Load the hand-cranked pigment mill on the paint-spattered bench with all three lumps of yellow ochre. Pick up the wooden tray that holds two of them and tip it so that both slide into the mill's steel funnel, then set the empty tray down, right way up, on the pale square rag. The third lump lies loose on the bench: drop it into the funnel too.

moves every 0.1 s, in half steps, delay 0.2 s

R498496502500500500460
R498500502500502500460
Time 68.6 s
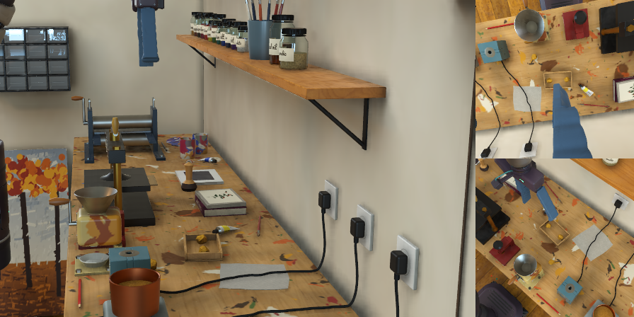C512 R445545722499600500481500598116e388467727

R500506500498504500460
R506516501496510499460
R516530503494516499460
R522546502490524496464
R526558500488532496500
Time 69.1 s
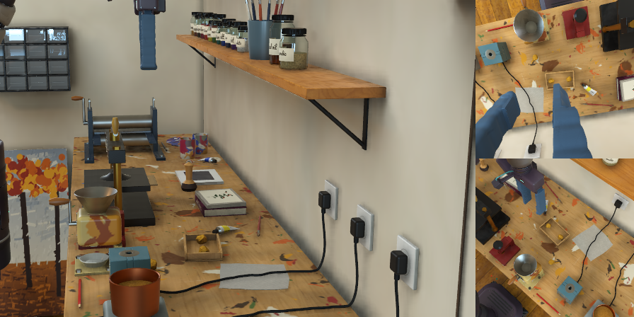C512 R446548722499600498486501599050e389468727

R528562503487536494500
R532566503487536494500
R530562501487536492500
R530564501488536490500
R528566503488536490500
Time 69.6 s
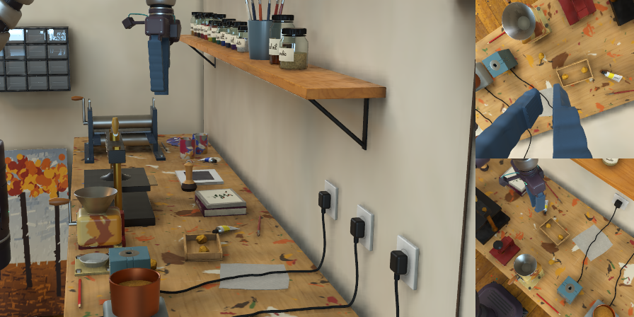C512 R455565723499599487517513598020e397476734

R530566503488534488500
R528568501488534488500
R528564501488534486500
R530566501488536486500
R528568503488534486500
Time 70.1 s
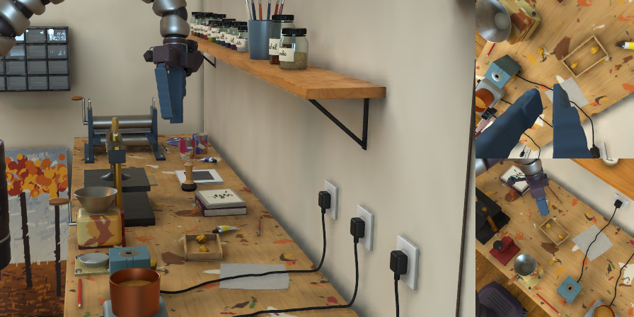C512 R464584723501597475549522584020e407488742

R530568503487534484500
R528566503487534484500
R528566501489532482500
R530566501489532480500
R530566503489532480500
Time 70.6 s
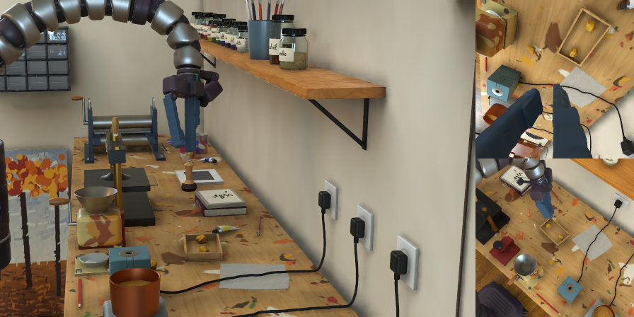C512 R473603724502593462576523560020e417505750

R528566501489532480500
R526568500489530480500
R530564503489530478500
R528570503489528478500
R528572501489526478500
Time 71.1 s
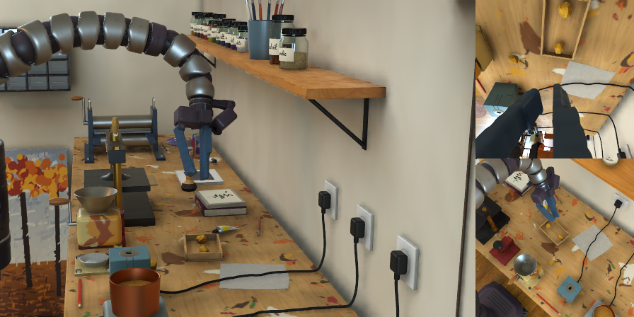C512 R481622724503587451594515531020e426525754

R528578501491522480500
R530584503494516485500
R528582503496508489500
R522572502497502493500
R514552500
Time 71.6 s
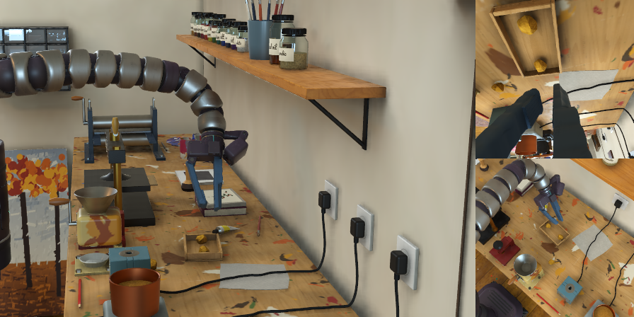C512 R490644725503583444600502509020e435552757

R508530499
R504512501
hold
hold
hold
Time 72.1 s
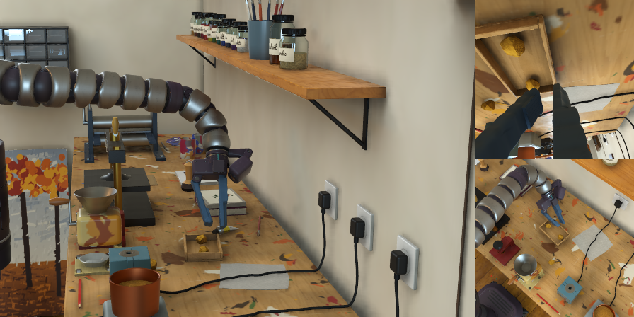C512 R493655725505582443600501509020e437568758

hold
R496498499
hold
R498504498
R501514494
R501532492
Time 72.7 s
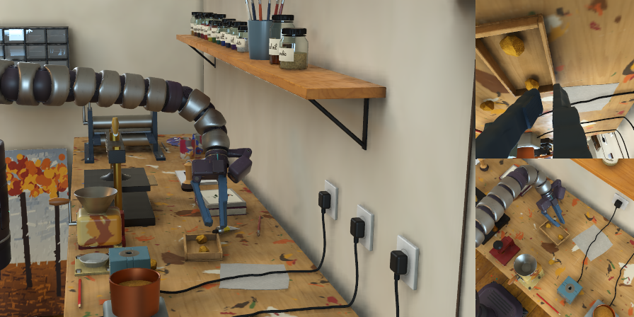C512 R493655725505582443600500509020e437567758

R504542490500502498500e507540505
R503542492e508534513
R501538496e504530513
R498528498e501524508
R498518500
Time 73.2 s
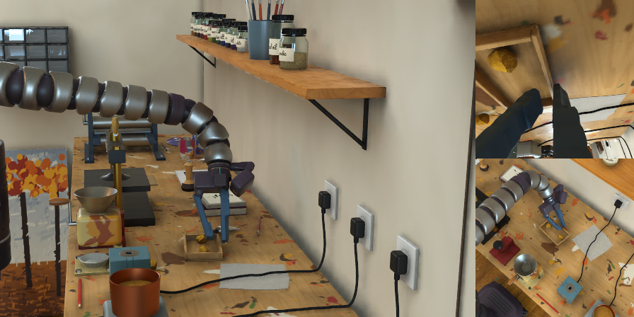C512 R494665723504582443600501508020e438575759

R498506500
R498502500
hold
hold
R498496500
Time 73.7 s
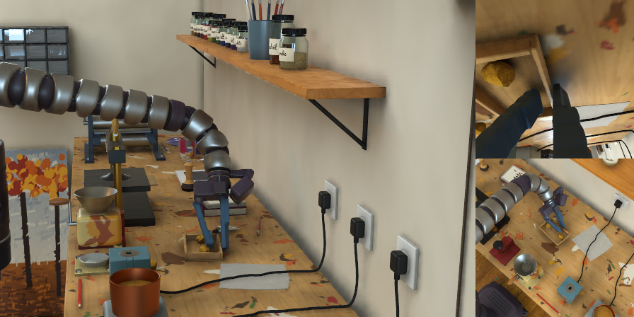C512 R494669723505582443600500508020e438579760

hold
hold
R496494501
hold
R496494499
hold
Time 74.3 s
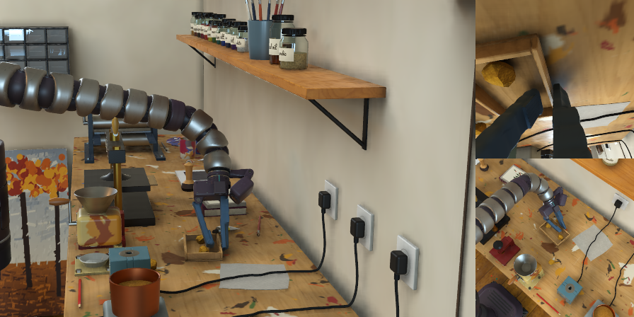C512 R494669723505582443600500508020e438578760

R498496500
R498498500500500500480
hold
R498496500
hold
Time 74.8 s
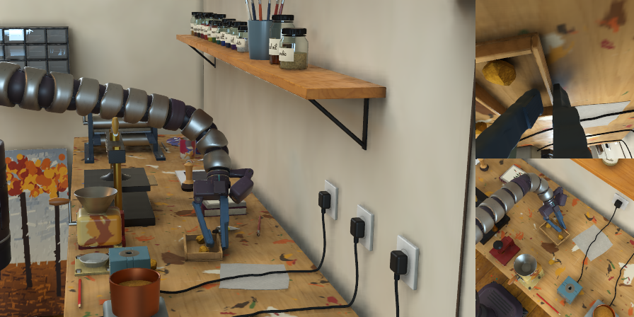C512 R494669723505582443600500508014e438578759

hold
hold
hold
R498492502
R498488502
R496476499
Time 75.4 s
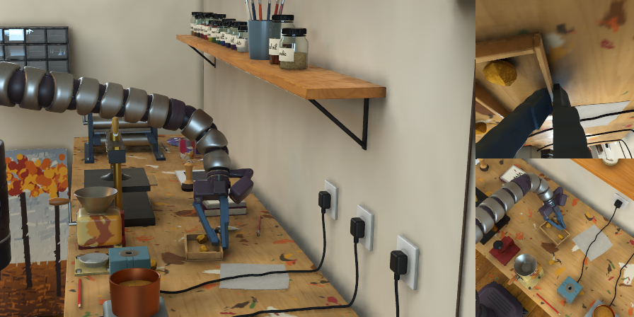C512 R494669723505582443600500508005e438578759

R492462499
R488440502502498502500
R483424503502496502500
R472418499502496502500
R465416500
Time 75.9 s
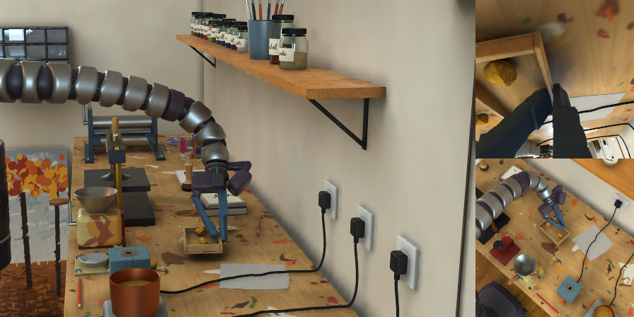C512 R493662723507582443599499510005e438567760

R465426502499498504500
R471444505499496504500
R481466503
R486482500
R494492501
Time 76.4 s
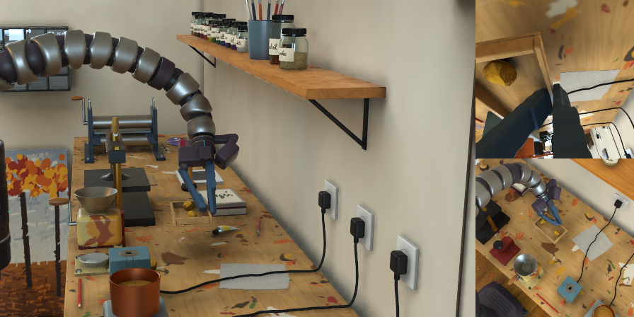C512 R485643723510582444599498515005e431542761

hold
hold
R498492500
R496488499
R492480501500498502500
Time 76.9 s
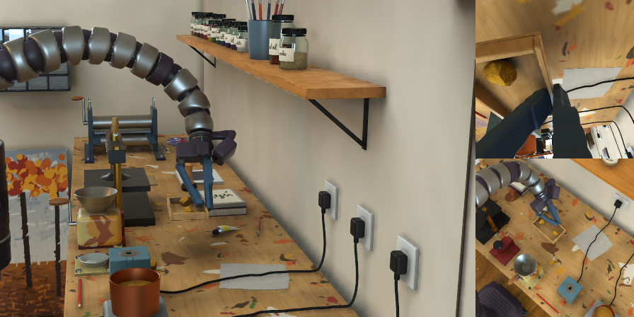C512 R484642723509582444599499515005e431540761

R482460501500496502500
R468442499500496502500
R448428497500496502500
R435420499500496502500
R419422499499496506500
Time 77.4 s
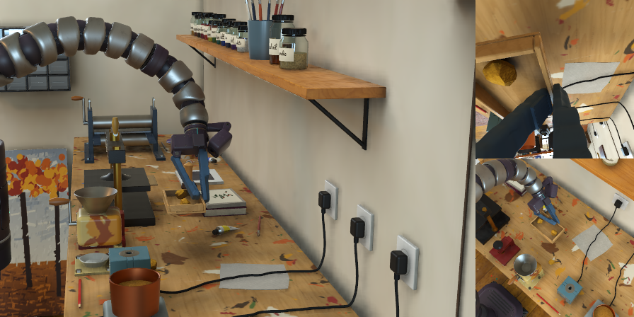C512 R480635723511582444598499518005e426532762

R411428499499496506500
R405434498501496504500
R403440500503496505500
R399448499507496505500
R396458501510498504500
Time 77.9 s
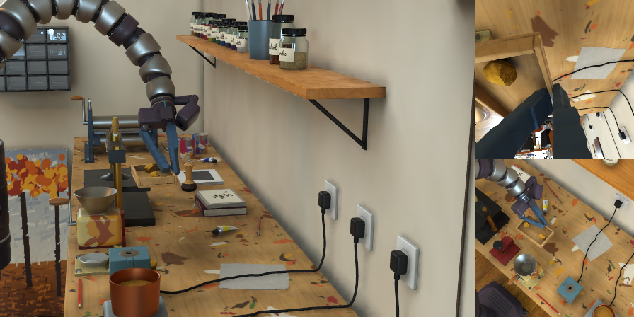C512 R459616722517582445597497525005e405508766

R402476502512498502500
R411490501516496503500
R437498502518496503500
R459500501520498501500
R476498500522500502500
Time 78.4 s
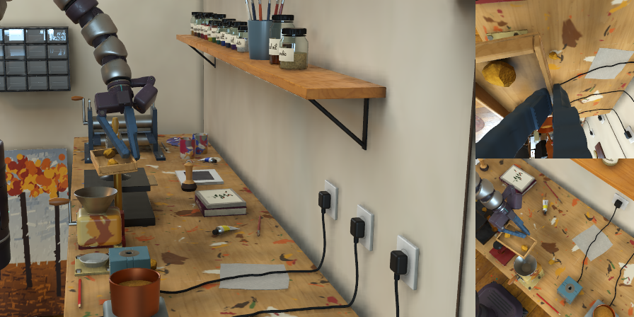C512 R433608721522587455595492531005e381492763

R488488498525498498500
R494482497527498496500
R494482497525498496500
R495482495525500496500
R495482495525500496500
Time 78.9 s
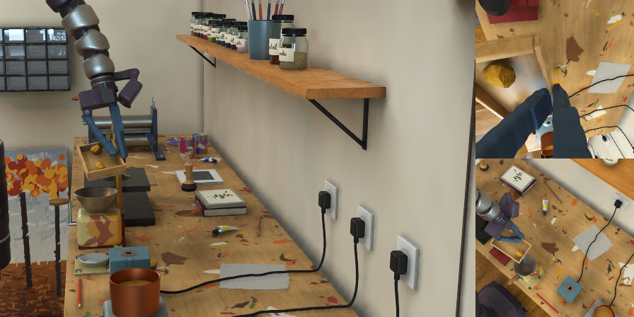C512 R428606721525593474594483531005e375484743

R495482495525498498500
R495482493525498498500
R495482491525498496500
R495482491527498494500
R493480491529498495500
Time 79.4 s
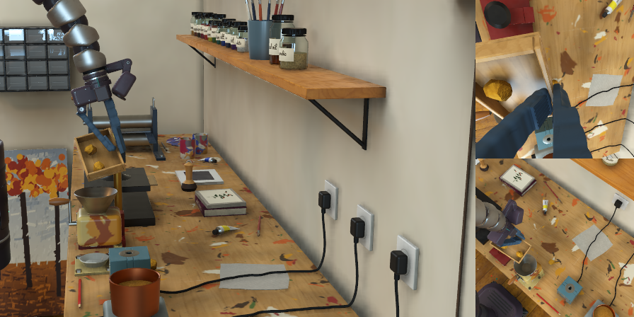C512 R427602720528596497593474527005e368481717

R494478487531498495500
R494478485536498494500
R495478481536498494500
R493482481536498494500e447572406
R493486481535498496500e460566424
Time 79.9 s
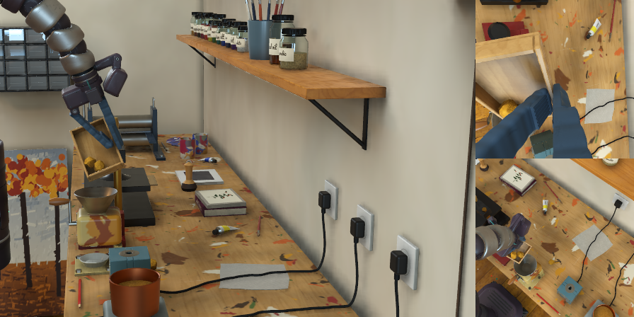C512 R426598716533591525591462519005e354491685

R493488481537498496500e470562436
R493488479535498496500e480554448
R493492481533498495500e491548456
R495496479535498498500e505538458
R493498479535498498500e521538461
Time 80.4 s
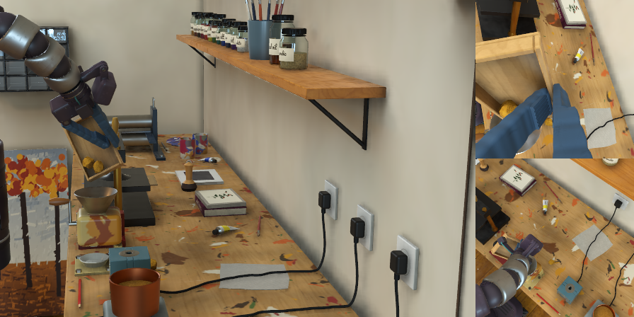C512 R424594710537574557588453505005e343510663

R496500477535498498500
R498498477535498498500
R497500479535496498500
R497502479533496497500
R498502477535498496500e553552464
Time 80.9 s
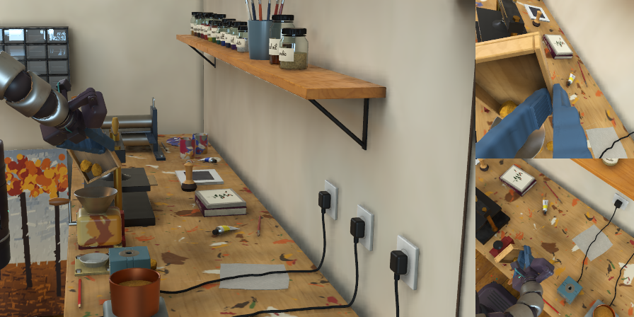C512 R423594703539547580586450488005e346524652

R497502479535498496500e557556461
R499506482535498498500e557564463
R501506484535498498500e554572466
R499506484535498496500e548580467
R500502490529498497500e538564468
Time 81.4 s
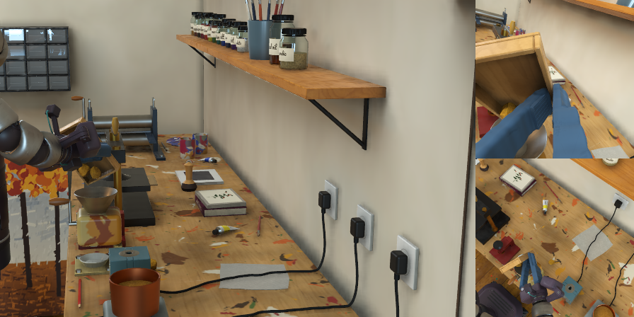C512 R422595696539516591584454472005e358539642

R501500496521498497500e526540466
R498500500514500498500e516526462
R496498499512500500500e511520467
R496498499508500501500
R498498502504500501500
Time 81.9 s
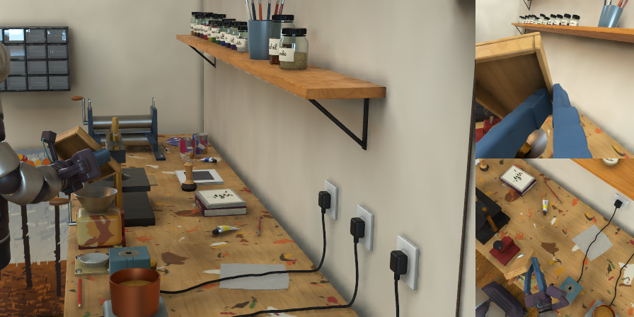C512 R423597691539493592583458462005e366554633

Re505504493
hold
hold
hold
R497496504
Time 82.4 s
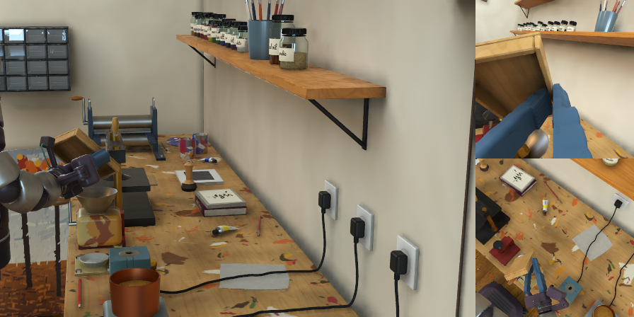C512 R422597691539489592583460460005e367556630

hold
R497496506
hold
hold
hold
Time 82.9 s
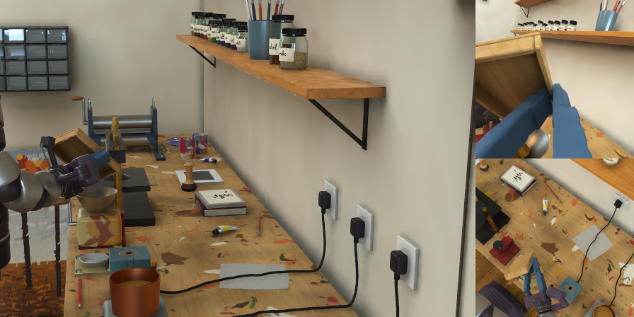C512 R422597691539489592583460460005e367556630

R498492502498498502500
R500488502496496501500
R503478505489494502500
R511468506482490501500
R525464506473486502500
R539468507469486501500
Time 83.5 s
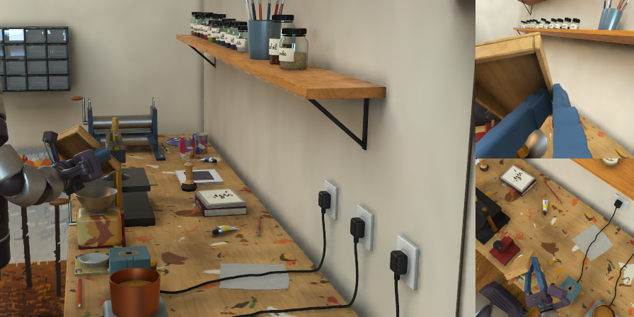C512 R423595691536493593584459464005e368551631

R549478508467486501500
R555492509468486499500
R561504508468484497500
R563512511468486497500
R563518511466488494500
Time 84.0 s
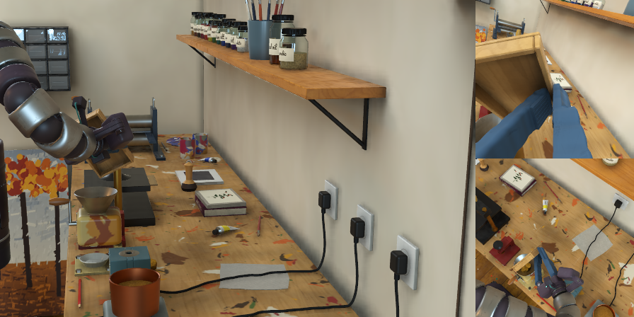C512 R434589693522521595588453491005e382533640

R559524510466488494500
R560528508467486492500
R561532508467486490500
R558532508469486491500
R556532505467486489500e546510538
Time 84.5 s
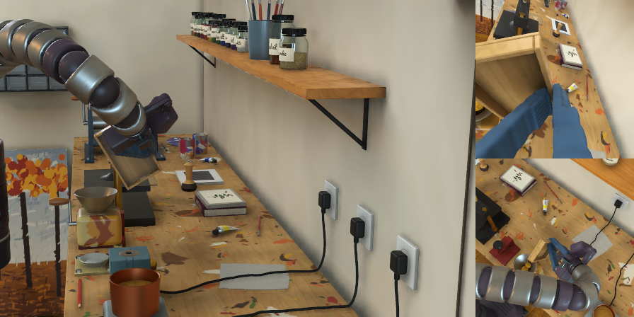C512 R452595694508550586584450521005e401529651

R558536508465486488500e542512539
R556538507468486487500
R556538505470486485500
R556538505470486483500
R554540505468486483500
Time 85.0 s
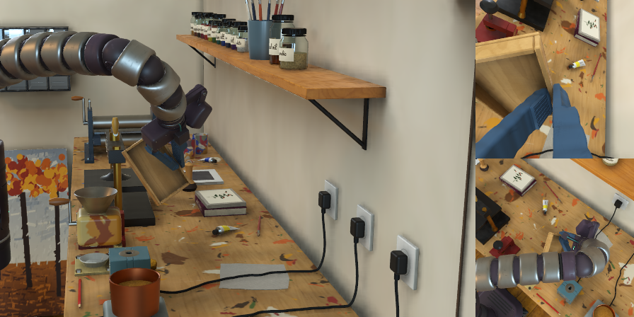C512 R468605696501573568574454549005e415533662

R556540505468484483500
R554540505471484481500
R554542505471486479500
R550544504471486479500
R550544502469484479500
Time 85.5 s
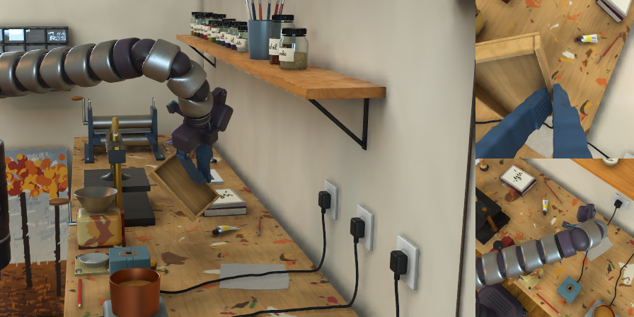C512 R484616697505589545557460572005e424540674

R553544501469484477500
R550544502471484477500
R546546502474484475500
R546548502474486475500
R542548501474486473500
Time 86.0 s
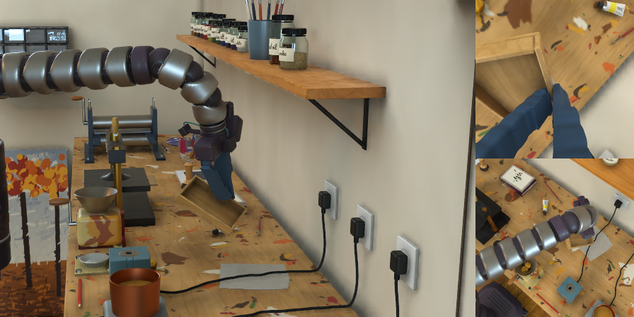C512 R499628698518596523537472588005e428543686

R542548501474484471500
R538552500474484471500
R535552500476486474500
R528556501478486472500
R522558500480486474500
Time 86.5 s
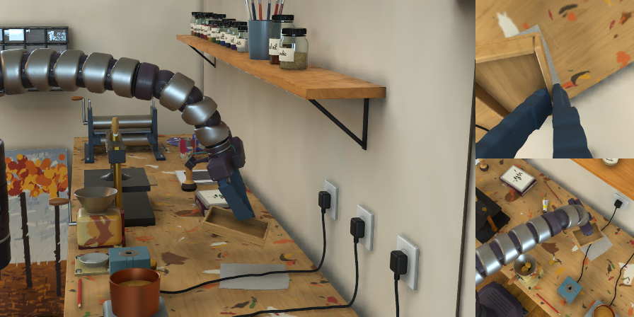C512 R512643698538592507517485597005e427549696

R510556502483490479500
R502558500488494486500
R498550500493496493500
R494544499496498497500
R492532501
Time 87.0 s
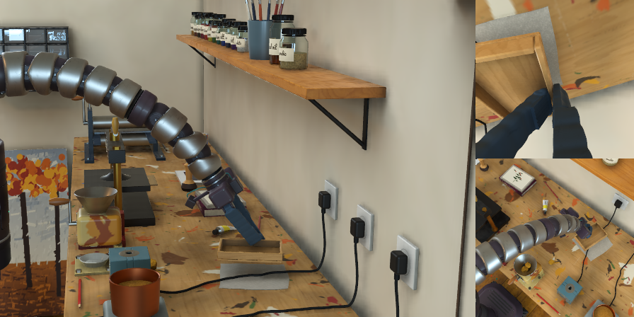C512 R519659698556583499504498600005e426559700

R492520501
R494508499
R496502499
hold
hold
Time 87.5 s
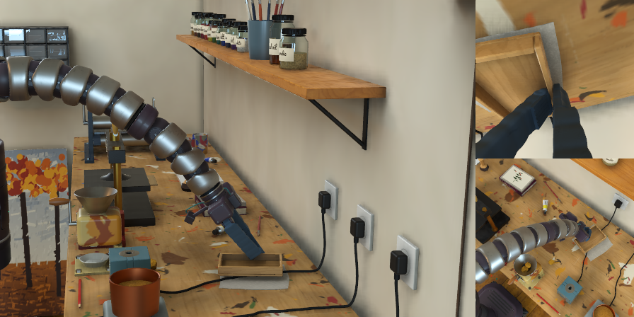C512 R519667698557582499503499600005e427565700

R498496502498500500500
hold
R498494502
hold
hold
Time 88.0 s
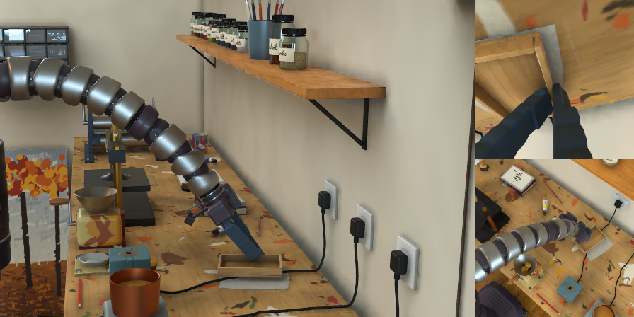C512 R519668698557582498503500600005e428565701

hold
R498494500
hold
R498494502
hold
R498494502
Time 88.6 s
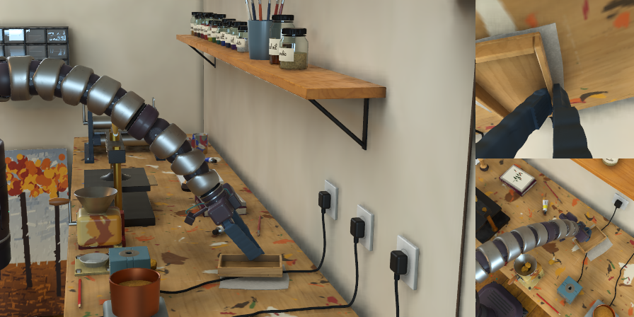C512 R519667698557582498503500600005e427565701

R498494502500500500518
hold
R498496502
hold
hold
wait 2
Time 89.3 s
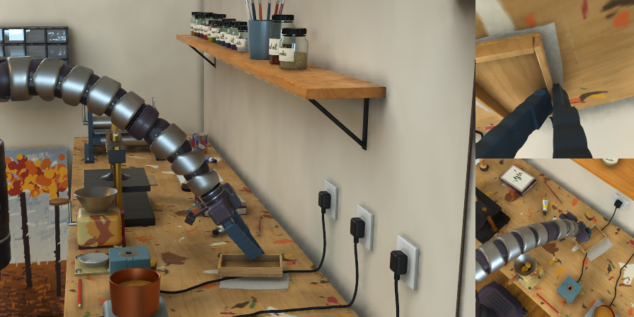C512 R519667698557582499503499600008e428565701

hold
R498494502
R498492502
R498482502
R495470503500502500500
R491460503500506502500
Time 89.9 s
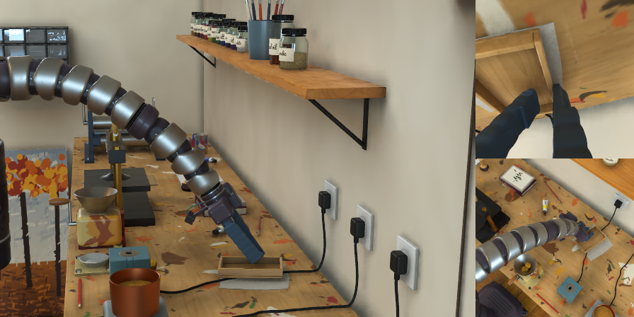C512 R519667698557582498503500600024e428565701

R486452502501512504500
R478450500503520507500
R466454498505526509500
R452466498504532511500
R446468497502536511500
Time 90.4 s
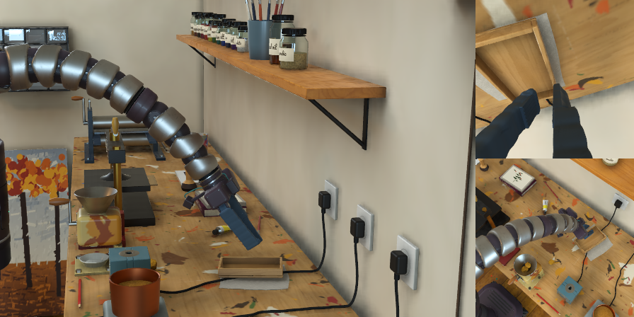C512 R517656698556583494512499599024e426554706

R439478500502538511500
R437482502502540511500
R437488502500540510500
R434488497499540508500
R432492497499540508500
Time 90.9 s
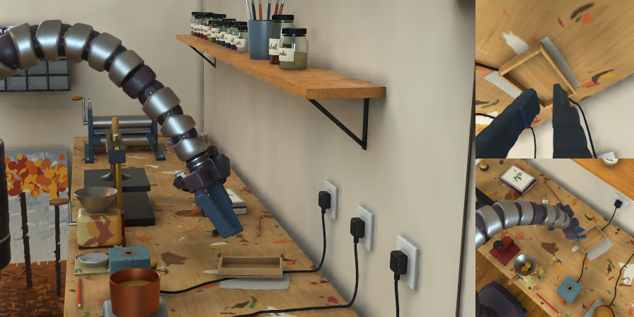C512 R503650697546587482543496590024e425539719

R434494497499540508500
R436494495497540506500
R436496495497538504500
R434500497497538504500
R432502497495540503500
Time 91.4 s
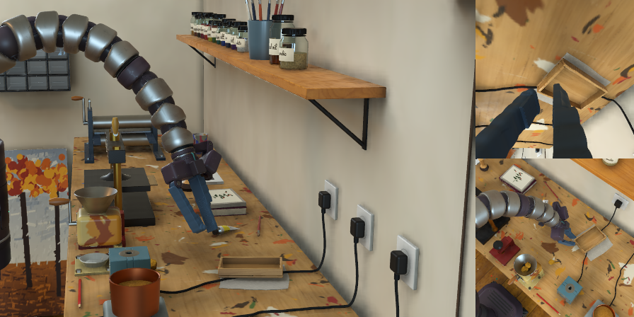C512 R486648696534588467573498569024e420535732

R434502497493540503500
R434504497494540501500
R436508497494538501500e500512526
R436514497494534501500e506514523
R440520498494528499500e500520522
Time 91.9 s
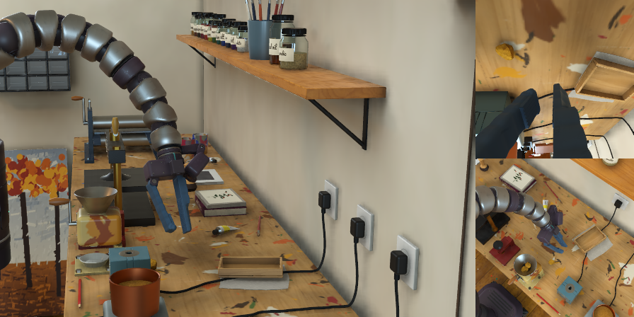C512 R469648694520587454592500539024e416536742

R448522497494522499500e497524518
R460520497496514501500e500518510
R474516500e505510505
R486508502
hold
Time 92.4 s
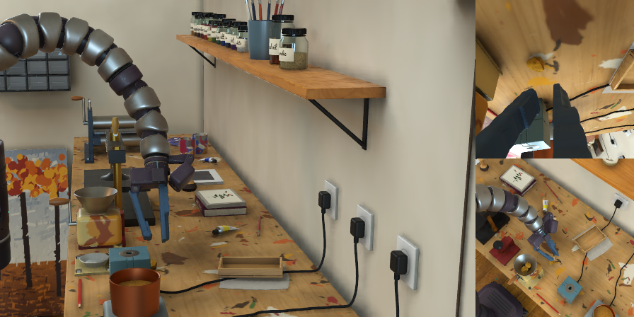C512 R456654693510584447599499517024e415540748

hold
hold
hold
hold
R498498500
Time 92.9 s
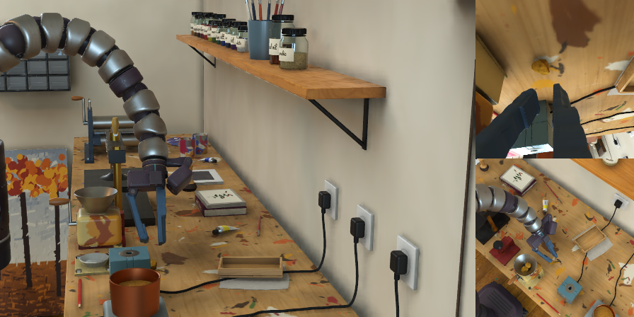C512 R454655693509584446599500516024e416541749

R498500500
hold
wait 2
R498504502500500500530
R498512502
R500526500
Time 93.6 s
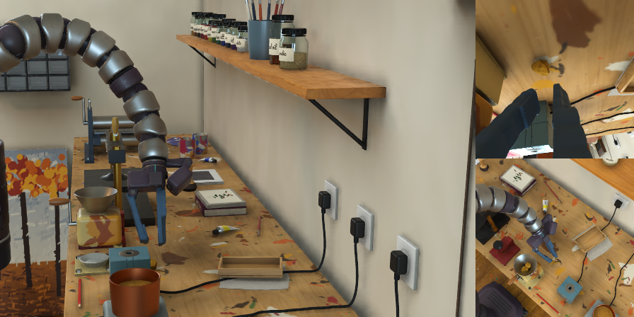C512 R454656693509584446599500516025e416541748

R500538500
R500542500500500498500e514536486
R500538502e514532488
R497530504e510524491
R498518500e507516493
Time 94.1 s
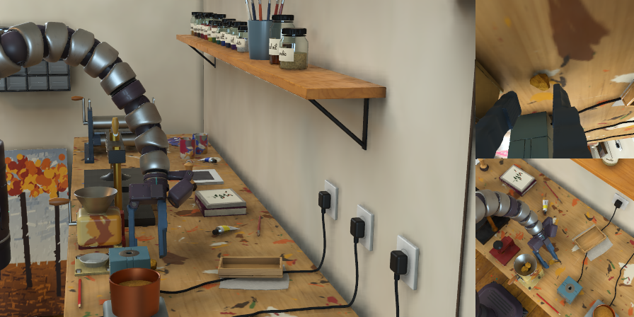C512 R455665693508584446599500516054e418549746

R500506502e509506497
R498500502
R498498500
hold
hold
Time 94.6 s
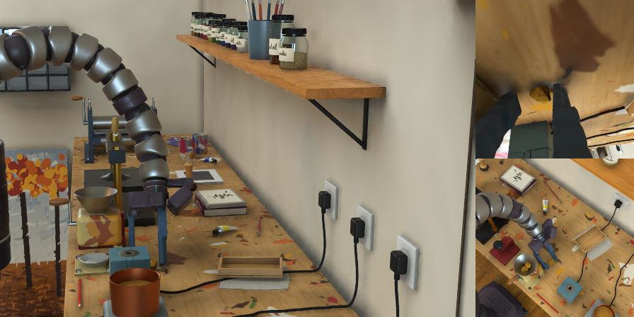C512 R455670693509584446599500516054e419552745

hold
R498496502500500500460
R498496502500500500460
R498496502500500500460
R498498500500500500469
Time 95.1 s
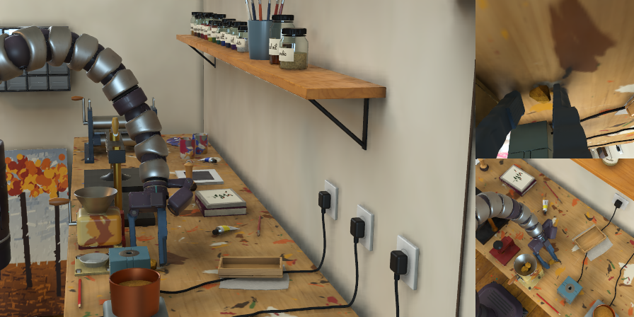C512 R455670693509584446599500516041e420552744

hold
hold
R498494502
R498490502
R496476499
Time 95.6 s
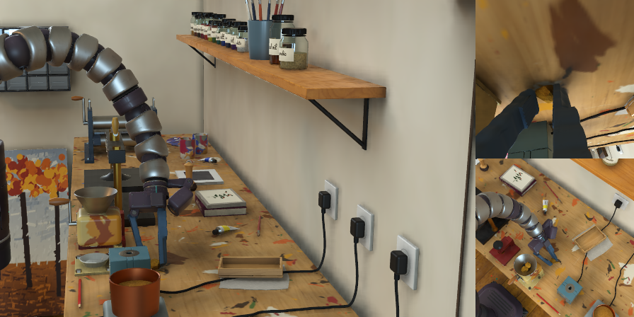C512 R455670693509584446599500516026e420553744

R494458499
R492440499
R493430503
R493438503
R494456501498502502500
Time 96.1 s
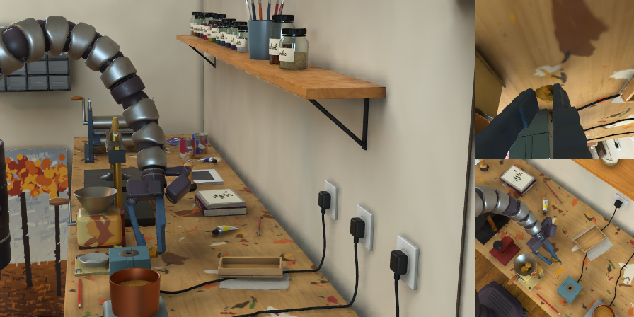C512 R454660693510584447599499517026e418545747

R498478500
R500490500
hold
hold
R498490502
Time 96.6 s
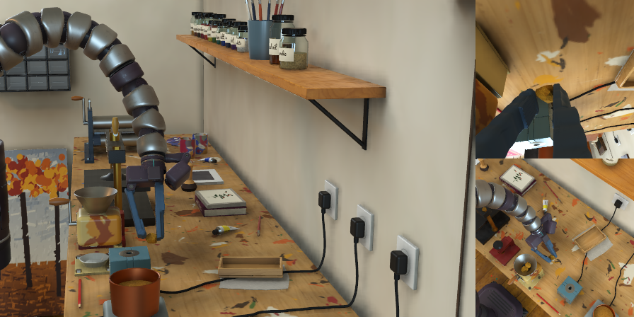C512 R453652693509584446599500516026e417537749

R500478500
R498454500500498500500
R498432502
R494408501500496502500
R490396500500496502500
R488386500500494502500
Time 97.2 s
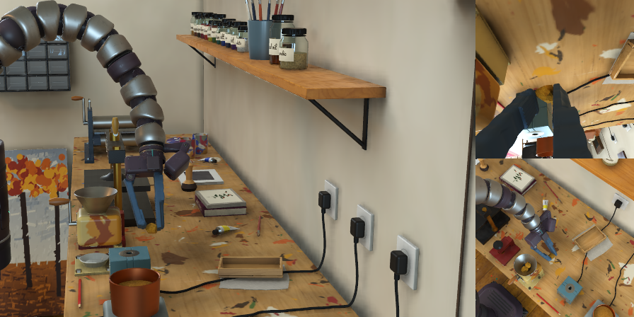C512 R453643693510584447598499517026e414529750

R486388502499494504500
R478386500499494504500
R465390500499494504500
R449404502499494504500
R439420504499496504500
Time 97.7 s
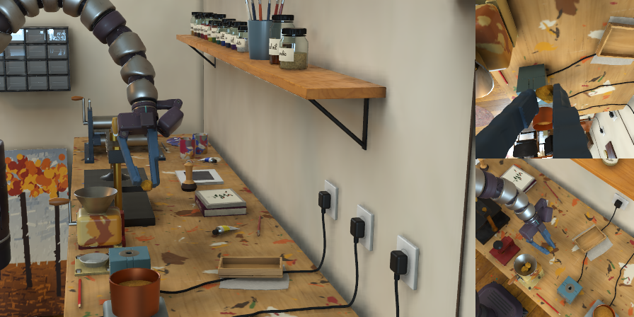C512 R450614694514585449597498524026e402503748

R426450508499496504500
R412486508501494504500
R416522506501494504500
R424548506501496504500
R440558504
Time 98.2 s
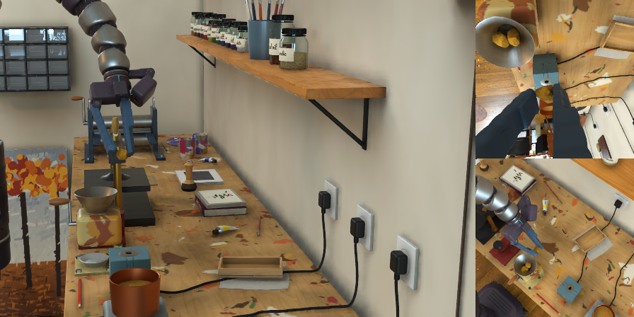C512 R433598696518586451595498532026e382488749

R459556505501498504500
R473546504
R484534501
R488524500
R492516501
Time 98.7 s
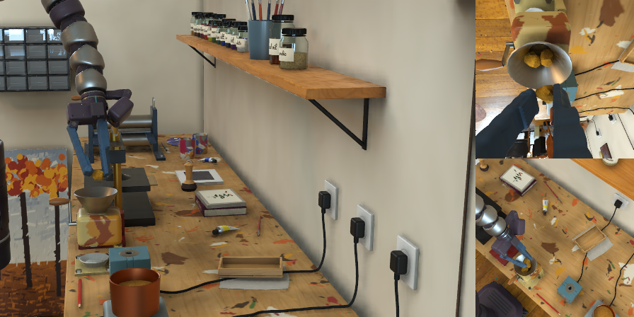C512 R420613697518586452594500535026e380496755

R494506499
R496502499
hold
hold
hold
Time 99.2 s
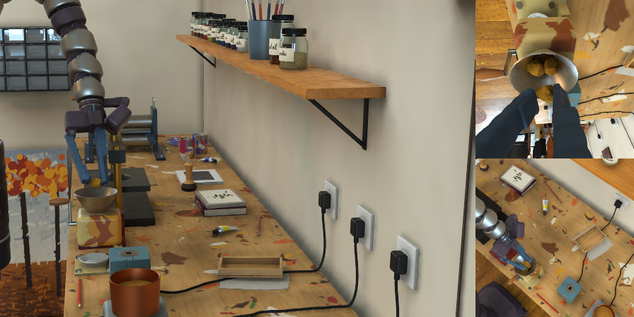C512 R418617697517586452594500535026e382500756

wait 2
R496496497
R496496497502500498500
hold
R498498500500500500500
hold
R498498502500500500540
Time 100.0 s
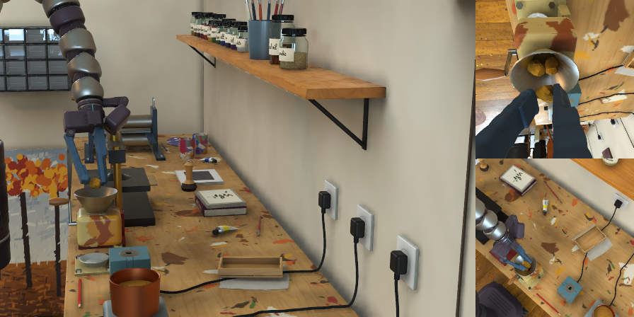C512 R418617696518587453594500535026e382499755

R498498500500500500540
R498498500500500500540
R498496500500500500539
hold
hold
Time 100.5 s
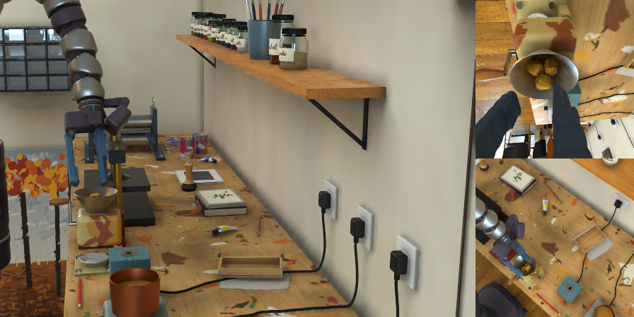C512 R418618696517586453594500534065e382499755

hold
R498496500
R496490499
R496478501
R495466505
R496448512
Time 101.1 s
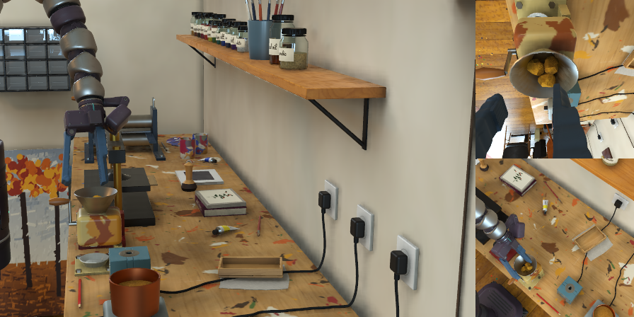C512 R418617696517586453594500535075e381499755

R495432517
R488422524
R487422532
R487432532
R489446529
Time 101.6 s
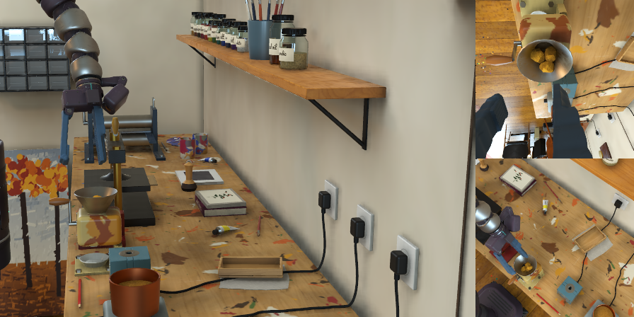C512 R417602700518587453594499535075e371487754

R495466519
R496480512
R497492504
hold
hold
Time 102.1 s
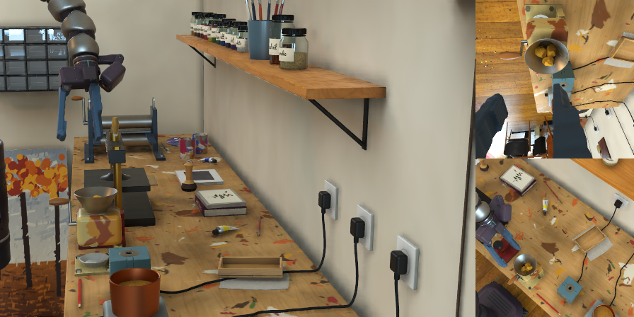C512 R414590707518586453594500535075e361480755

hold
hold
hold
hold
hold
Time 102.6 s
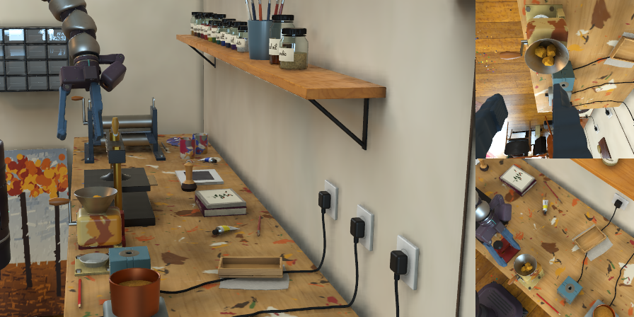C512 R414590707517586453594500535075e361479755

hold
hold
hold
hold
hold
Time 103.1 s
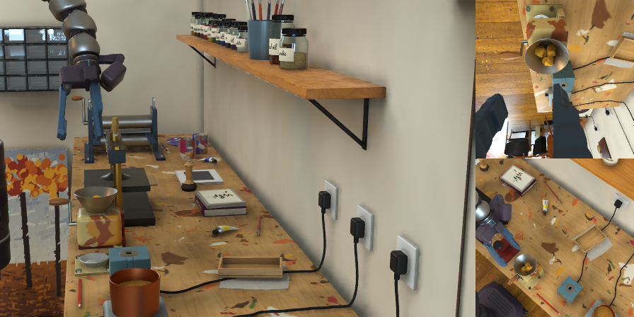C512 R414590707517586453594500535075e361479755

done
